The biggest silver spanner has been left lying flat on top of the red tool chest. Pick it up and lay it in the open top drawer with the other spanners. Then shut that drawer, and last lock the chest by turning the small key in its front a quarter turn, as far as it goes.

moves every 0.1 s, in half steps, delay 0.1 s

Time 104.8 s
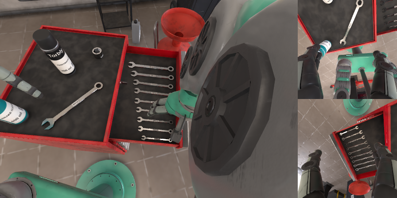C565 R522596279500600500408500540126t500425646i512574647m488574647e505514220 L416580298500600500592500460126t500575645i512426647m488426647e389508241

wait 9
Lt500499500i500501500m500501500
L500506500500502500500t500494500i500506500m500506500
L498516499500504500500t500488500i500512500m500512500
L499530497500506500500t500488500i500512500m500512500
L499544497500510500500t500490500i500511500m500511500
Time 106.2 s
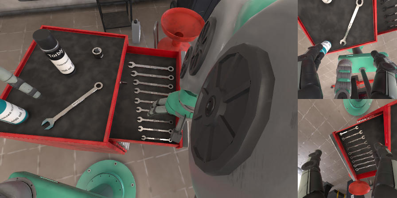C565 R522596279500600500408500540126t500425646i512574647m488574647e505514220 L416584298500600500590500457108t500563646i512438647m488438647e389509241

L497562493500516500500t500493500i500511500m500511500
L496576495500518500500t500495500i500511500m500511500
L496588495500522500500t500495500i500511500m500511500
L496598495500524500500t500494500i500511498m500511498
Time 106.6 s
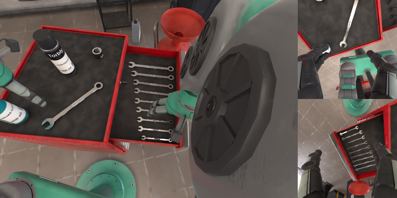C565 R522596279500600500408500540126t500425646i512574647m488574647e505514220 L416598297500600499585500447090t500557646i512449647m488449647e388513243

L500602500501524498500t500493500i500511494m500511494
L506602509501520498500t500492500i500512489m500512489e500534538
L513602520503518499500t500491499i500513486m500513486e510538551
L521596530503516499500t500491495i500511489m500511489
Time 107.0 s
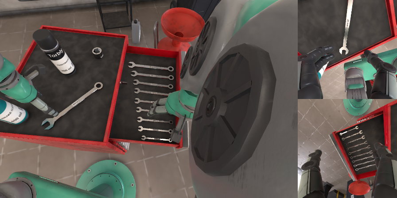C565 R522596279500600500408500540126t500425646i512574647m488574647e505514220 L417622299499600499575500434062t500547646i512467634m488467634e389520251

L525586535501510498500t500491492i500510494m500510494
L524570540501506498500t500491489i500509498m500509498
L524552540t500488487i500506499m500506499
L522540533503502499500t500490491i500504500m500504500
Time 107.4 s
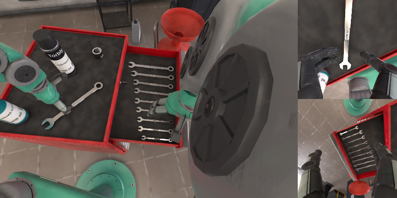C565 R522596279500600500408500540126t500425646i512574647m488574647e505514220 L422636307500600499572499430039t500533632i512476631m488476631e396527263

L515526524t500492495i500502500m500502500
L509512515t500494499
L505504508t500494500
hold
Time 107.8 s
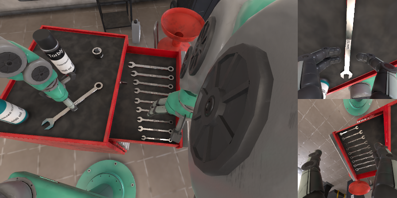C565 R522596279500600500408500540126t500425646i512574647m488574647e505514220 L424639309500600500572500430031t500526630i512478631m488478631e398529267

hold
hold
L500506500t500501500i500501500m500501500
L502512501t500498499i500503499m500503499
L503522499t500500499i500501499m500501499
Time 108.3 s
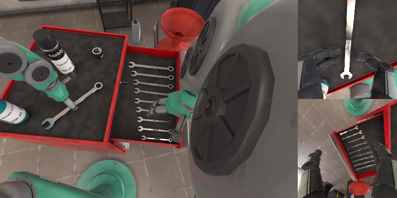C565 R522596279500600500408500540126t500425646i512574647m488574647e505514220 L424640309500600500572500430028t500524629i512479631m488479631e399530268

L502528497t500499500i500499500m500499500
L502530497i500499501m500499501
L501530498
L500524500
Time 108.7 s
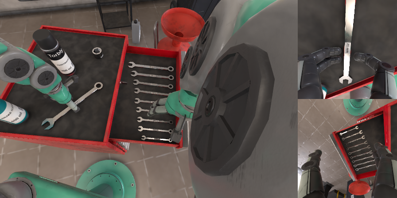C565 R522596279500600500408500540126t500425646i512574647m488574647e505514220 L425645309500600500572500430027t500523629i512478631m488478631e401532270

L498518499
hold
hold
hold
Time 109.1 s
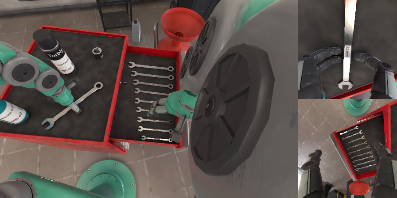C565 R522596279500600500408500540126t500425646i512574647m488574647e505514220 L425648309500600500572500430027t500523629i512478631m488478631e401533271

hold
L500502500
L500504500
hold
hold
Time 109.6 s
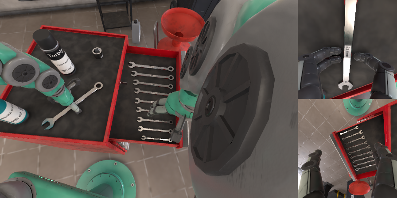C565 R522596279500600500408500540126t500425646i512574647m488574647e505514220 L425648309500600500572500430027t500523629i512479631m488479631e401534271

L500504500
Lt500497500i500503500m500503500
Lt500495500i500505500m500505500
Lt500495500
Lt500496500i500505500m500505500
Li500505500m500505500
L501504498t500502500i500505500m500505500
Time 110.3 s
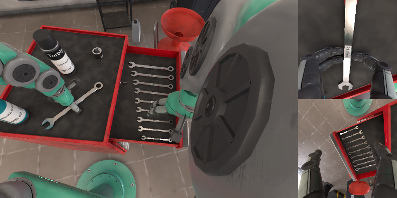C565 R522596279500600500408500540126t500425646i512574647m488574647e505514220 L425648309500600500572500430016t500518629i512485631m488485631e401534271

Lt500496497i500505498m500505498
Lt500488492i500509494m500509494
L500504500t500481488i500513492m500513492
hold
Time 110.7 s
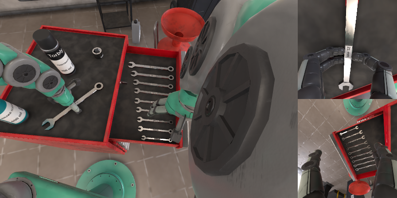C565 R522596279500600500408500540126t500425646i512574647m488574647e505514220 L425649309500600500572500430013t500517628i512486629m488486629e401534271

Lt500482490i500514493m500514493
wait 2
L500498500t500482489i500515492m500515492
L500492500
L500482500
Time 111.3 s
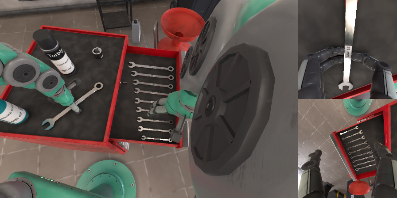C565 R522596279500600500408500540126t500425646i512574647m488574647e505514220 L425648309500600500572500430013t500516629i512486630m488486630e401534271

L500474500
L500472500
L500468500
L503458502500498500500
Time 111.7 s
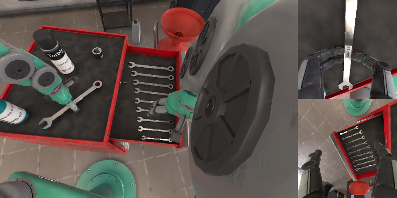C565 R522596279500600500408500540126t500425646i512574647m488574647e505514220 L425642309500600500572500430013t500516629i512486630m488486630e400531268

L511450502500496500500
L534458503500488500500
L560470503500478500500
L583484504500470500500
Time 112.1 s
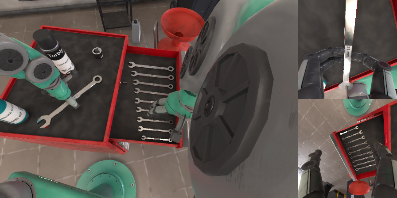C565 R522596279500600500408500540126t500425646i512574647m488574647e505514220 L431634309500600500577500437013t500516629i512486630m488486630e404528265

L598488503500464500500
L605490503500462500500
L605490503501462498500
L606490506501462498500
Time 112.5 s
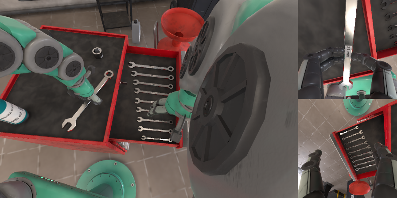C565 R522596279500600500408500540126t500425646i512574647m488574647e504514220 L455632310499600500592501462013t500516629i512486630m488486630e422530264

L605492503498460499500
L607490504499460497500
L604492505501462498500
L606494506501462498500
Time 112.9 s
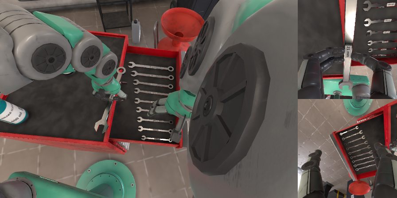C565 R522596279500600500408500540126t500425646i512574647m488574647e504514220 L473630311499600500599501485013t500516629i512486630m488486630e438535265

L601496506501464498500
L586514503499468497500
L571528505500476496500
L546540503499484497500
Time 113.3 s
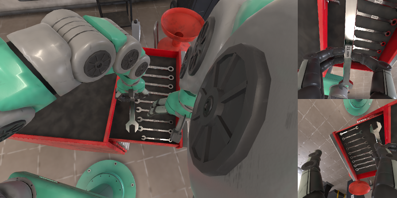C565 R522596279500600500408500540126t500425646i512574647m488574647e504514220 L492633311499600500600501507013t500516629i512486630m488486630e450542269

L525540502501492498500
L509530504
L503520502
hold
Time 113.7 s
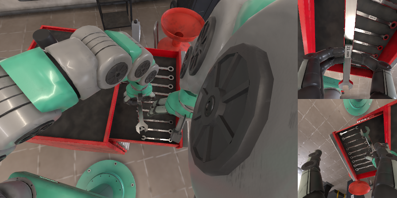C565 R522596279500600500408500540126t500425646i512574647m488574647e505514220 L496639312500600500599500511013t500516629i512486630m488486630e454547270

hold
hold
hold
L500506500
L500514500
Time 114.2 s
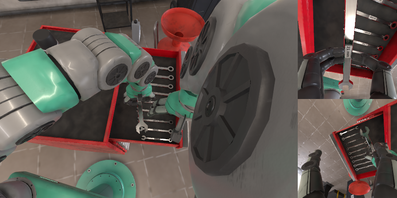C565 R522596279500600500408500540126t500425646i512574647m488574647e505514220 L496641311500600500599500511013t500516629i512486630m488486630e454547270

L500528500
L497540501
L496556500
L493566500
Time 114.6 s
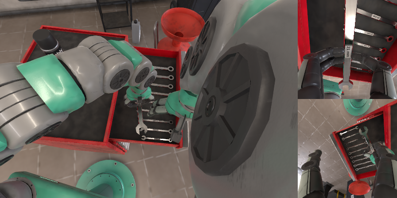C565 R522596279500600500408500540126t500425646i512574647m488574647e505514220 L495650312500600500599500511013t500516629i512486630m488486630e455550271

L484564499
L475554503
L470544502e491510511
L467540503
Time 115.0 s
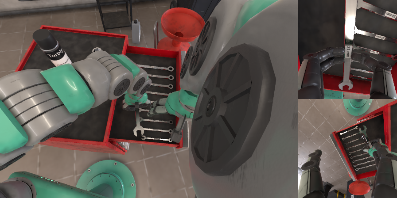C565 R522596279500600500408500540126t500425646i512574647m488574647e505514220 L491660312500600500599500511013t500516629i512486630m488486630e456555273

L477532502
L480528501
L488524500
L493516500
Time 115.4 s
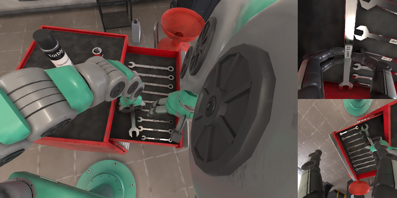C565 R522596279500600500408500540126t500425646i512574647m488574647e505514220 L486667312500600500599500511013t500516629i512486630m488486630e455557275

L497506501
L500500500
hold
hold
L500502500
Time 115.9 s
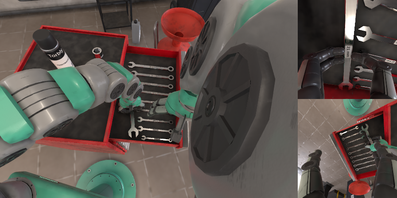C565 R522596279500600500408500540126t500425646i512574647m488574647e505514220 L486668312500600500599500511013t500516629i512486630m488486630e455558275

L497506501
L497508501
L497508501
L498508499
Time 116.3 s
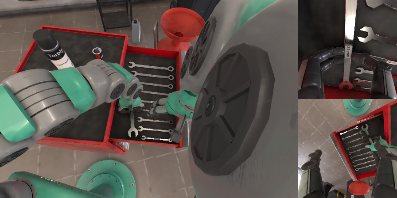C565 R522596279500600500408500540126t500425646i512574647m488574647e505514220 L486669312500600500599500511013t500516629i512486630m488486630e455559275

L500508500
L500498500
L500498500
hold
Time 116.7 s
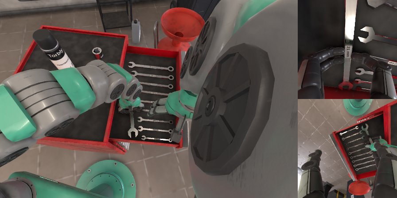C565 R522596279500600500408500540126t500425646i512574647m488574647e505514220 L486670312500600500599500511013t500516629i512486630m488486630e455559275

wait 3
L500500500t500486491i500513493m500513493
Lt500494497i500505498m500505498
Lt500501500i500499500m500499500
hold
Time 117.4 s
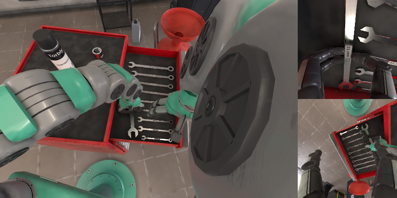C565 R522596279500600500408500540126t500425646i512574647m488574647e505514220 L486670312500600500599500511014t500517629i512486631m488486631e455559275

Lt500502500i500498500m500498500
Lt500503500i500497500m500497500
Lt500505500i500496500m500496500
Lt500505500
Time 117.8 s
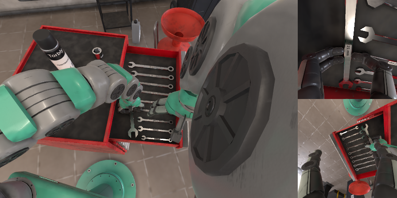C565 R522596279500600500408500540126t500425646i512574647m488574647e505514220 L486670312500600500599500511018t500518628i512484630m488484630e455559275

Lt500505501
hold
Li500499500m500499500
L503496499
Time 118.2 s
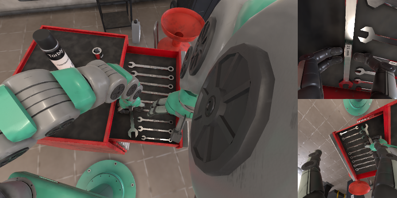C565 R522596279500600500408500540126t500425646i512574647m488574647e505514220 L486670312500600500599500511024t500523629i512481630m488481630e455559275

Rt500502500i500498500m500498500 L503490499
R502502504500502500500t500508500i500492500m500492500 L508482498t500499500
R507506507500506500500t500512500i500488500m500488500 L513478499t500498500
R514514516499510502500t500511500i500489500m500489500 L523470498
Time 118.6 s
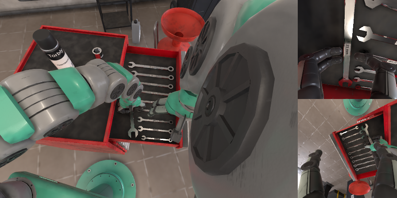C565 R522597280500600500409500541121t500430646i512568647m488568647e505515221 L487667312500600500599500511026t500523629i512481630m488481630e455557274

R523520524499516502500t500509499i500490499m500490499 L527462498
R531528534498524503500t500507500i500489500m500489500 L530450498t500499500
R537534543498528503500t500505500i500489500m500489500 L528442497
R542542549498534503500t500506500i500488500m500488500 L527426498
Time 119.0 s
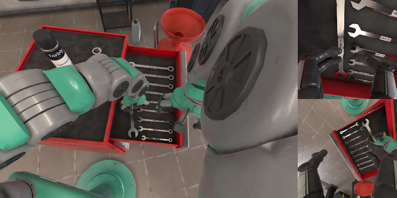C565 R527601285498600499415499552096t500442646i512555647m488555647e510518230 L492658312500600500599500511024t500522629i512480630m488480630e456553272

R548548555498536503500t500507500i500489500m500489500 L523414498
R550548556500538504500t500508500i500489500m500489500 L509402501
R550546559500540504500t500508500i500488500m500488500 L487398501
R549548557498540503500t500508500i500488500m500488500 L460406500
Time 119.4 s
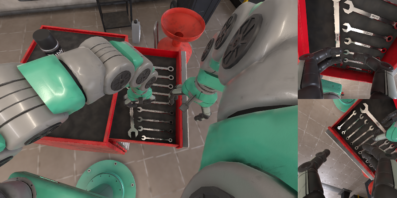C565 R538611298493600498434497575072t500451646i512540647m488540647e518525244 L495638311500600501599500511024t500521629i512480630m488480630e453545270

R550548556498538503500t500509500i500488500m500488500 L437418495
R551546557500538504500t500509500i500488500m500488500 L414446490
R549548557500540504500t500509500i500488500m500488500 L401472484
R549548557499540502500t500512500i500487500m500487500 L391488480
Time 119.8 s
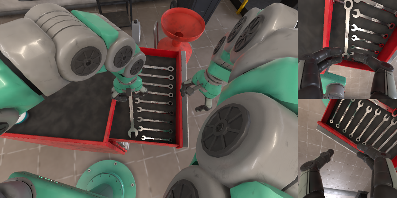C565 R547620308489599497454497589051t500460646i512528647m488528647e528535258 L481626310501600501599499511024t500521629i512480630m488480630e440534263

R549548557499540502500t500512500i500494500m500494500 L391492480
R550548556498540503500t500512500i500494500m500494500 L399492480
R551550557498540503500t500513500 L411494483
R548550555498538503500t500503499i500496499m500496499 L425494487
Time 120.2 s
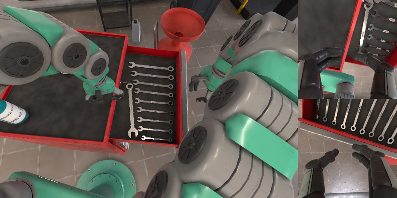C565 R559630321485599499484499599026t500475646i512518647m488518647e537547270 L459624305501600501599499511024t500521629i512480630m488480630e427528256

R546550554499536502500t500512495i500489496m500489496 L440498490
R540552545501530503500t500504500i500499500m500499500 L459496493
R532560532501524503500t500509498i500495499m500495499 L474498495
R520564520500516500500t500514495i500491497m500491497 L486502496
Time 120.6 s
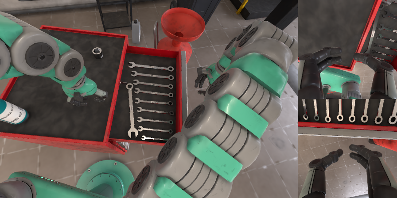C565 R566640330483598500504500600013t500483644i512512645m488512645e544560280 L450624304501600501599499511024t500521629i512480630m488480630e421526254

R511566512500508500500t500499501i500504501m500504501 L494502498
R507560504
R504554500503502499500
R501540498i500504501m500504501
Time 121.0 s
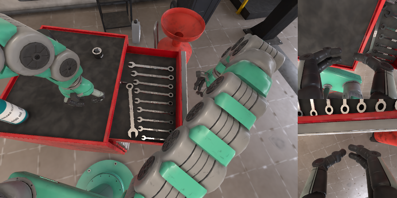C565 R569653332482598501509501600013t500484644i512514646m488514646e547567282 L449624304500600500599500511024t500521629i512480630m488480630e421526254

R503526499
R501514498
hold
hold
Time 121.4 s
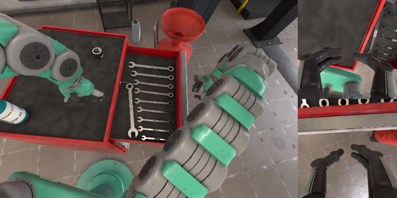C565 R569658332482598502510500600017t500482645i512516646m488516646e547568282 L449624304500600500599500511024t500521629i512480630m488480630e421526254

hold
R494500501
R486500503
R476498504
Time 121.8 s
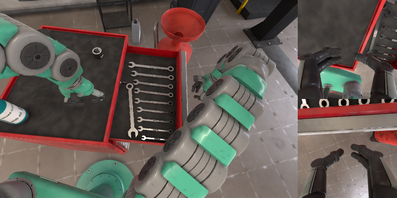C565 R568658332482598502510500600017t500482645i512516646m488516646e546568282 L449624304500600500599500511024t500521629i512480630m488480630e421526254

R469498504
R465498503
R463500505499500502500
R457502503500500507500
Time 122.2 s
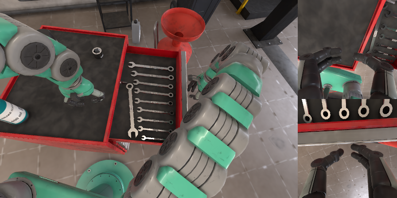C565 R561657333483598502510500600017t500482645i512516646m488516646e543565282 L449624304500600500599500511024t500521629i512480630m488480630e421526254

R447504504501500513500
R435504505503500518500
R424504508502498523500
R411504509502498527500
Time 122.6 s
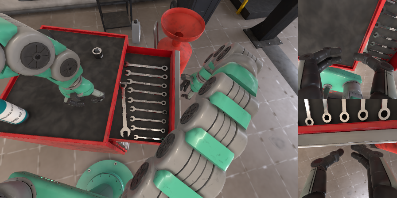C565 R546658334469595503509500600017t500482645i512516646m488516646e541565281 L449624304500600500599500511024t500521629i512480630m488480630e421526254

R404504509500500529500
R401504510502500530500
R401504510503500528500
R401504510503500528500
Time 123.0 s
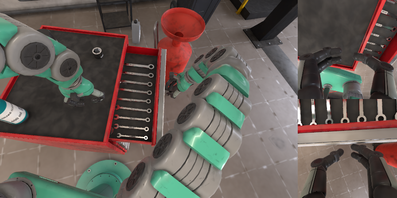C565 R528659336453588504510500600017t500482645i512516646m488516647e539567282 L449624304500600500599500511024t500521629i512480630m488480630e421526254

R401504510504500531500
R404502509504500531500
R404504509502500530500
R411504509502500527500
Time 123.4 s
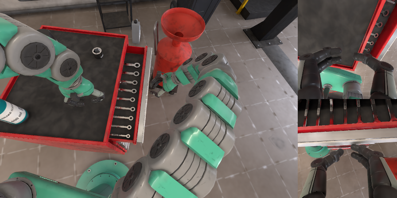C565 R505659338434575506510500600016t500482645i512516646m488516647e537572283 L449624304500600500599500511024t500521629i512480630m488480630e421526254

R419504507504500524500i500501501
R435504505504500519500
R450502504502500516500
R467502503501500510500
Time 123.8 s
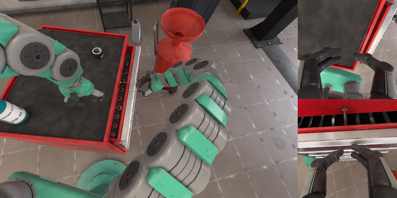C565 R494660339426567507510500600017t500482645i512516647m488516647e535576284 L449624304500600500599500511024t500521629i512480630m488480630e421526254

R479500503500500507500
R490500501
hold
Ri500501500
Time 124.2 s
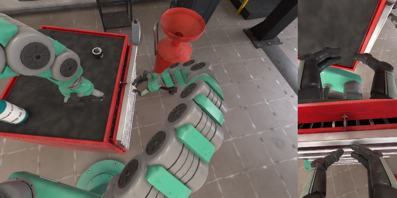C565 R491660340424564507510500600017t500482645i512517647m488516647e534578284 L449624304500600500599500511024t500521629i512480630m488480630e421526254

Ri500501500
hold
R494502501
R490502501
R487500501
R487500501
R490500501
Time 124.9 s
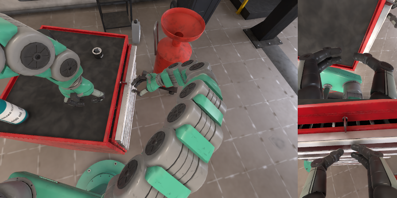C565 R489660340424564507510500600017t500482645i512517647m488516647e533577285 L449624304500600500599500511024t500521629i512480630m488480630e421526254

R493500500
R492500502i500499500
R489500502
R487500501
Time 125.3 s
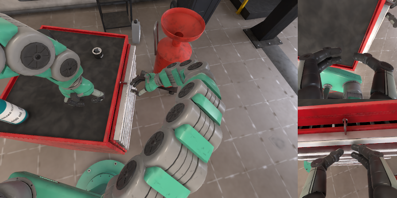C565 R488660340424564508510500599017t500482645i512516646m488516647e533577285 L449624304500600500599500511024t500521629i512480630m488480630e421526254

R500500500 L500500500
R501500498i500501501
hold
R498500499
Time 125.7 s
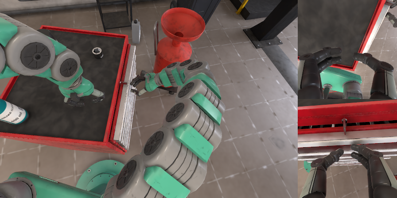C565 R488660340424564508510500600017t500482645i512517647m488516647e533577285 L449624304500600500599500511024t500521629i512480630m488480630e421526254

L500500500
hold
R500498500
R503494499
R506486499
R504474498501500503500
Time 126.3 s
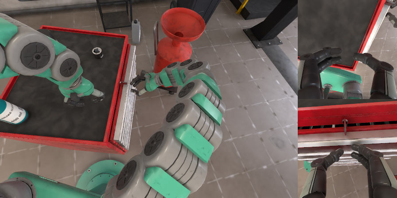C565 R489658340424564507510500600017t500482645i512517647m488516647e533576284 L449624304500600500599500511024t500521629i512480630m488480630e421526254

R497464498502498508500
R487458499502498511500
R478462500500500512500
R476474501499500509500
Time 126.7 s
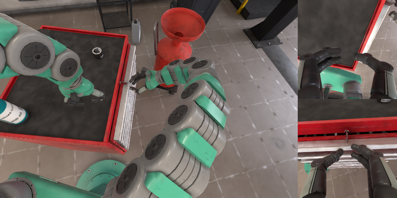C565 R486651339420559508509500600017t500482645i512517647m488516647e534574282 L449624304500600500599500511024t500521629i512480630m488480630e421526254

R475488503
R475498503
R475502503502500501500
R478504500
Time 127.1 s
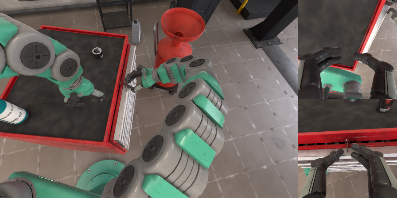C565 R481649340419558508509499600017t500482645i512517647m488516647e532574283 L449624304500600500599500511024t500521629i512480630m488480630e421526254

R483502501
hold
hold
hold
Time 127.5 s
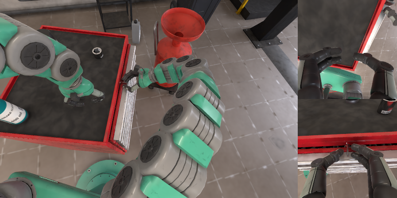C565 R479650340419557508509500600017t500482645i512517647m488516647e530574283 L449624304500600500599500511024t500521629i512480630m488480630e421526254

Rt500503500i500496500m500496500
Rt500504500i500495500m500495500
Rt500504500i500494500
Rt500504500i500494500m500495500
Rt500504500i500494500m500495500
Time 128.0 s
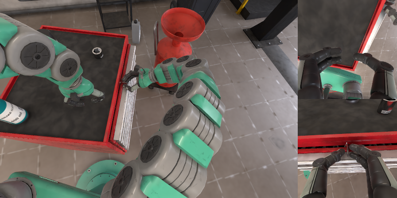C565 R479650340419557508509500600006t500487645i512511647m488511647e531574283 L449624304500600500599500511024t500521629i512480630m488480630e421526254

Rt500504500i500494500m500495500
Rt500504500i500499499m500495500
Rt500504500m500500499
R498502499497502501500t500501500i500497499m500498499
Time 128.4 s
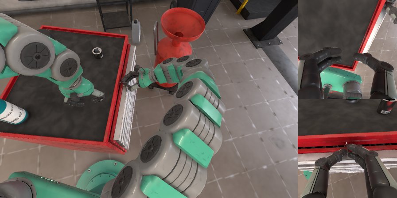C565 R479650340419557508509500600002t500490646i512510647m488509647e531574283 L449624304500600500599500511024t500521629i512480630m488480630e421526254

R498502499492506502500t500506497i500491497m500493497
R500500500483510504500t500511494i500487495m500488495
R500500500479514503500t500514492i500485494m500485494
R501500498476516504500
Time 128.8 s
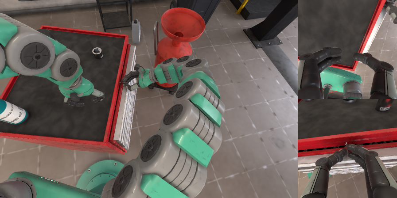C565 R479650340418557508516509598000t500492645i512507646m488509647e531574284 L449624304500600500599500511024t500521629i512480630m488480630e421526254

R499500497473518504500i500488495
R501500498471520505500m500485493
R501500498470520507500
R501500498470520507500
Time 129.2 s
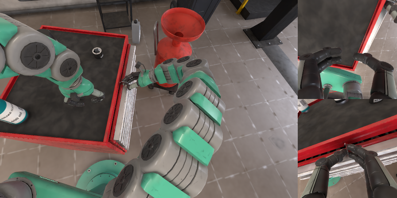C565 R479650340417555508529531590000t500492644i512507647m488509647e531574284 L449624304500600500599500511024t500521629i512480630m488480630e421526254

R501500498468522506500
R501500498466522504500
R501500498465522506500t500513494m500486494
R501502498465522506500
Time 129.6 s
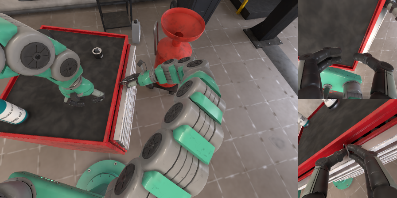C565 R479650340416554508540552576000t500492644i512507647m488508646e532574284 L449624304500600500599500511024t500521629i512480630m488480630e421526254

R499502497463524505500
R499502497462524507500
R499502497462524507500
R500502496460524507500i500486493
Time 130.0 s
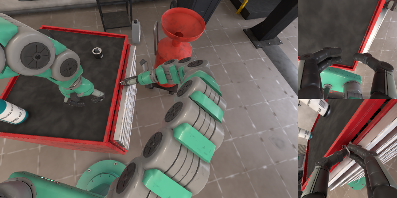C565 R479649341416553508549569553000t500492644i512508648m488508647e532574285 L449624304500600500599500511024t500521629i512480630m488480630e421526254

R499502494460526507500
R498504496459526509500
R498504496459526509500
R499502494457526508500
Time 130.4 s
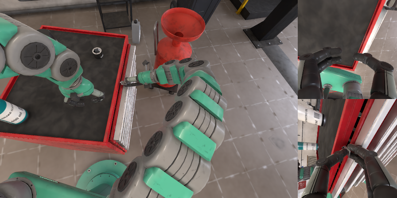C565 R479650341415552508552581527000t500493644i512508648m488508647e532575285 L449624304500600500599500511024t500521629i512480630m488480630e421526254

R499502494457526508500
R499502494457526508500t500511494i500484492
R498502496457526508500
R498502496458524506500
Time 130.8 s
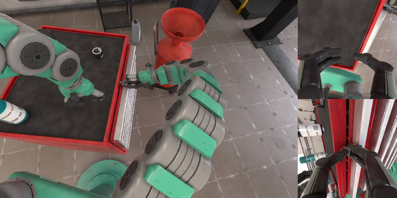C565 R479650341414551508550586493000t500493644i512508648m488509647e533575286 L449624304500600500599500511024t500521629i512480630m488480630e421526254

R496500495461522506500
R498500496463522505500
R498500496469520504500i500488493m500482492
R498500496475516503500
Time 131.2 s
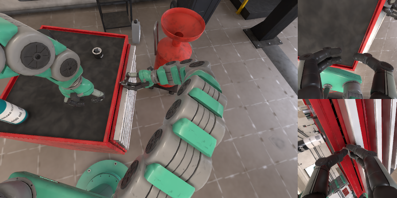C565 R479650340414550508544581462000t500492644i512505647m488511648e533575286 L449624304500600500599500511024t500521629i512480630m488480630e421526254

R497500498484510502500
hold
hold
R498500499t500508497i500493497m500487495
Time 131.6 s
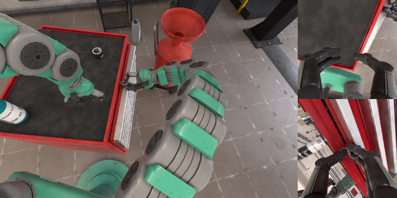C565 R479650340414550508543580457000t500492644i512506647m488511648e533575286 L449624304500600500599500511024t500521629i512480630m488480630e421526254

R498498499t500502499i500499499m500497499
R498496499t500499500i500501500m500501500
Rt500498500i500501500m500501500
R503494499t500497500i500501499m500501499
R507494500t500497500i500502499m500502499
R517490499500498496500t500494501i500507499m500505499
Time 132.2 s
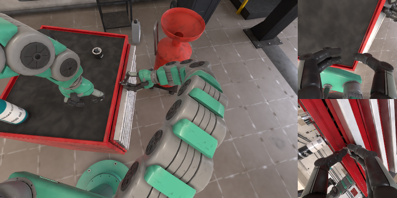C565 R480649340414550508543580457005t500489644i512510648m488514648e533574286 L449624304500600500599500511024t500521629i512480630m488480630e421526254

R526486500501498491500i500507498m500504498
R531476501504498486500t500496501i500507498m500502499
R531470501504496483500t500497501i500504500
R532456502504494479500t500492501i500507501m500505500
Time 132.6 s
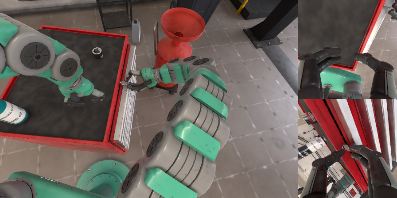C565 R485645340418557507550577460015t500484645i512517646m488517647e533568284 L449624304500600500599500511024t500521629i512480630m488480630e421526254

R533448504505494477500t500487501i500511501m500511500
R533442504503494476500t500488500
R532442502503494476500
R529448502504494479500
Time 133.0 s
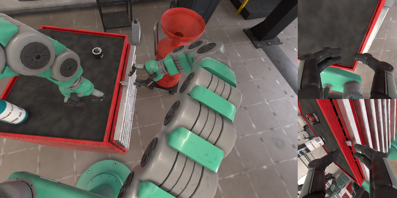C565 R492635340427568506562569463036t500473646i512526647m488526647e528557281 L449624304500600500599500511024t500521629i512480630m488480630e421526254

R523458505504496483500
R515474503503498488500
R509484501503498492500
R504492500
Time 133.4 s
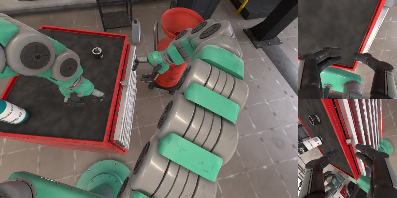C565 R496628341435576506571563467040t500471645i512528647m488528647e526552280 L449624304500600500599500511024t500521629i512480630m488480630e421526254

R502498501498500499500
hold
hold
hold
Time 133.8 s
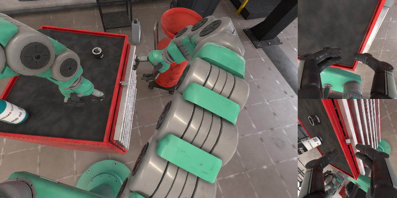C565 R497627341436577506571562467040t500471645i512528647m488528647e526552280 L449624304500600500599500511024t500521629i512480630m488480630e421526254

hold
hold
hold
hold
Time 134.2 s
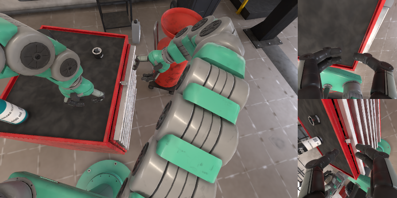C565 R496627341436577506571562467040t500471645i512528647m488528647e526552280 L449624304500600500599500511024t500521629i512480630m488480630e421526254

hold
hold
hold
hold
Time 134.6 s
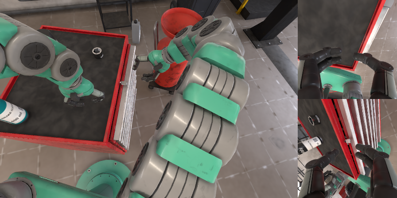C565 R496627341436577506571562467040t500471645i512528647m488528647e526552280 L449624304500600500599500511024t500521629i512480630m488480630e421526254

done
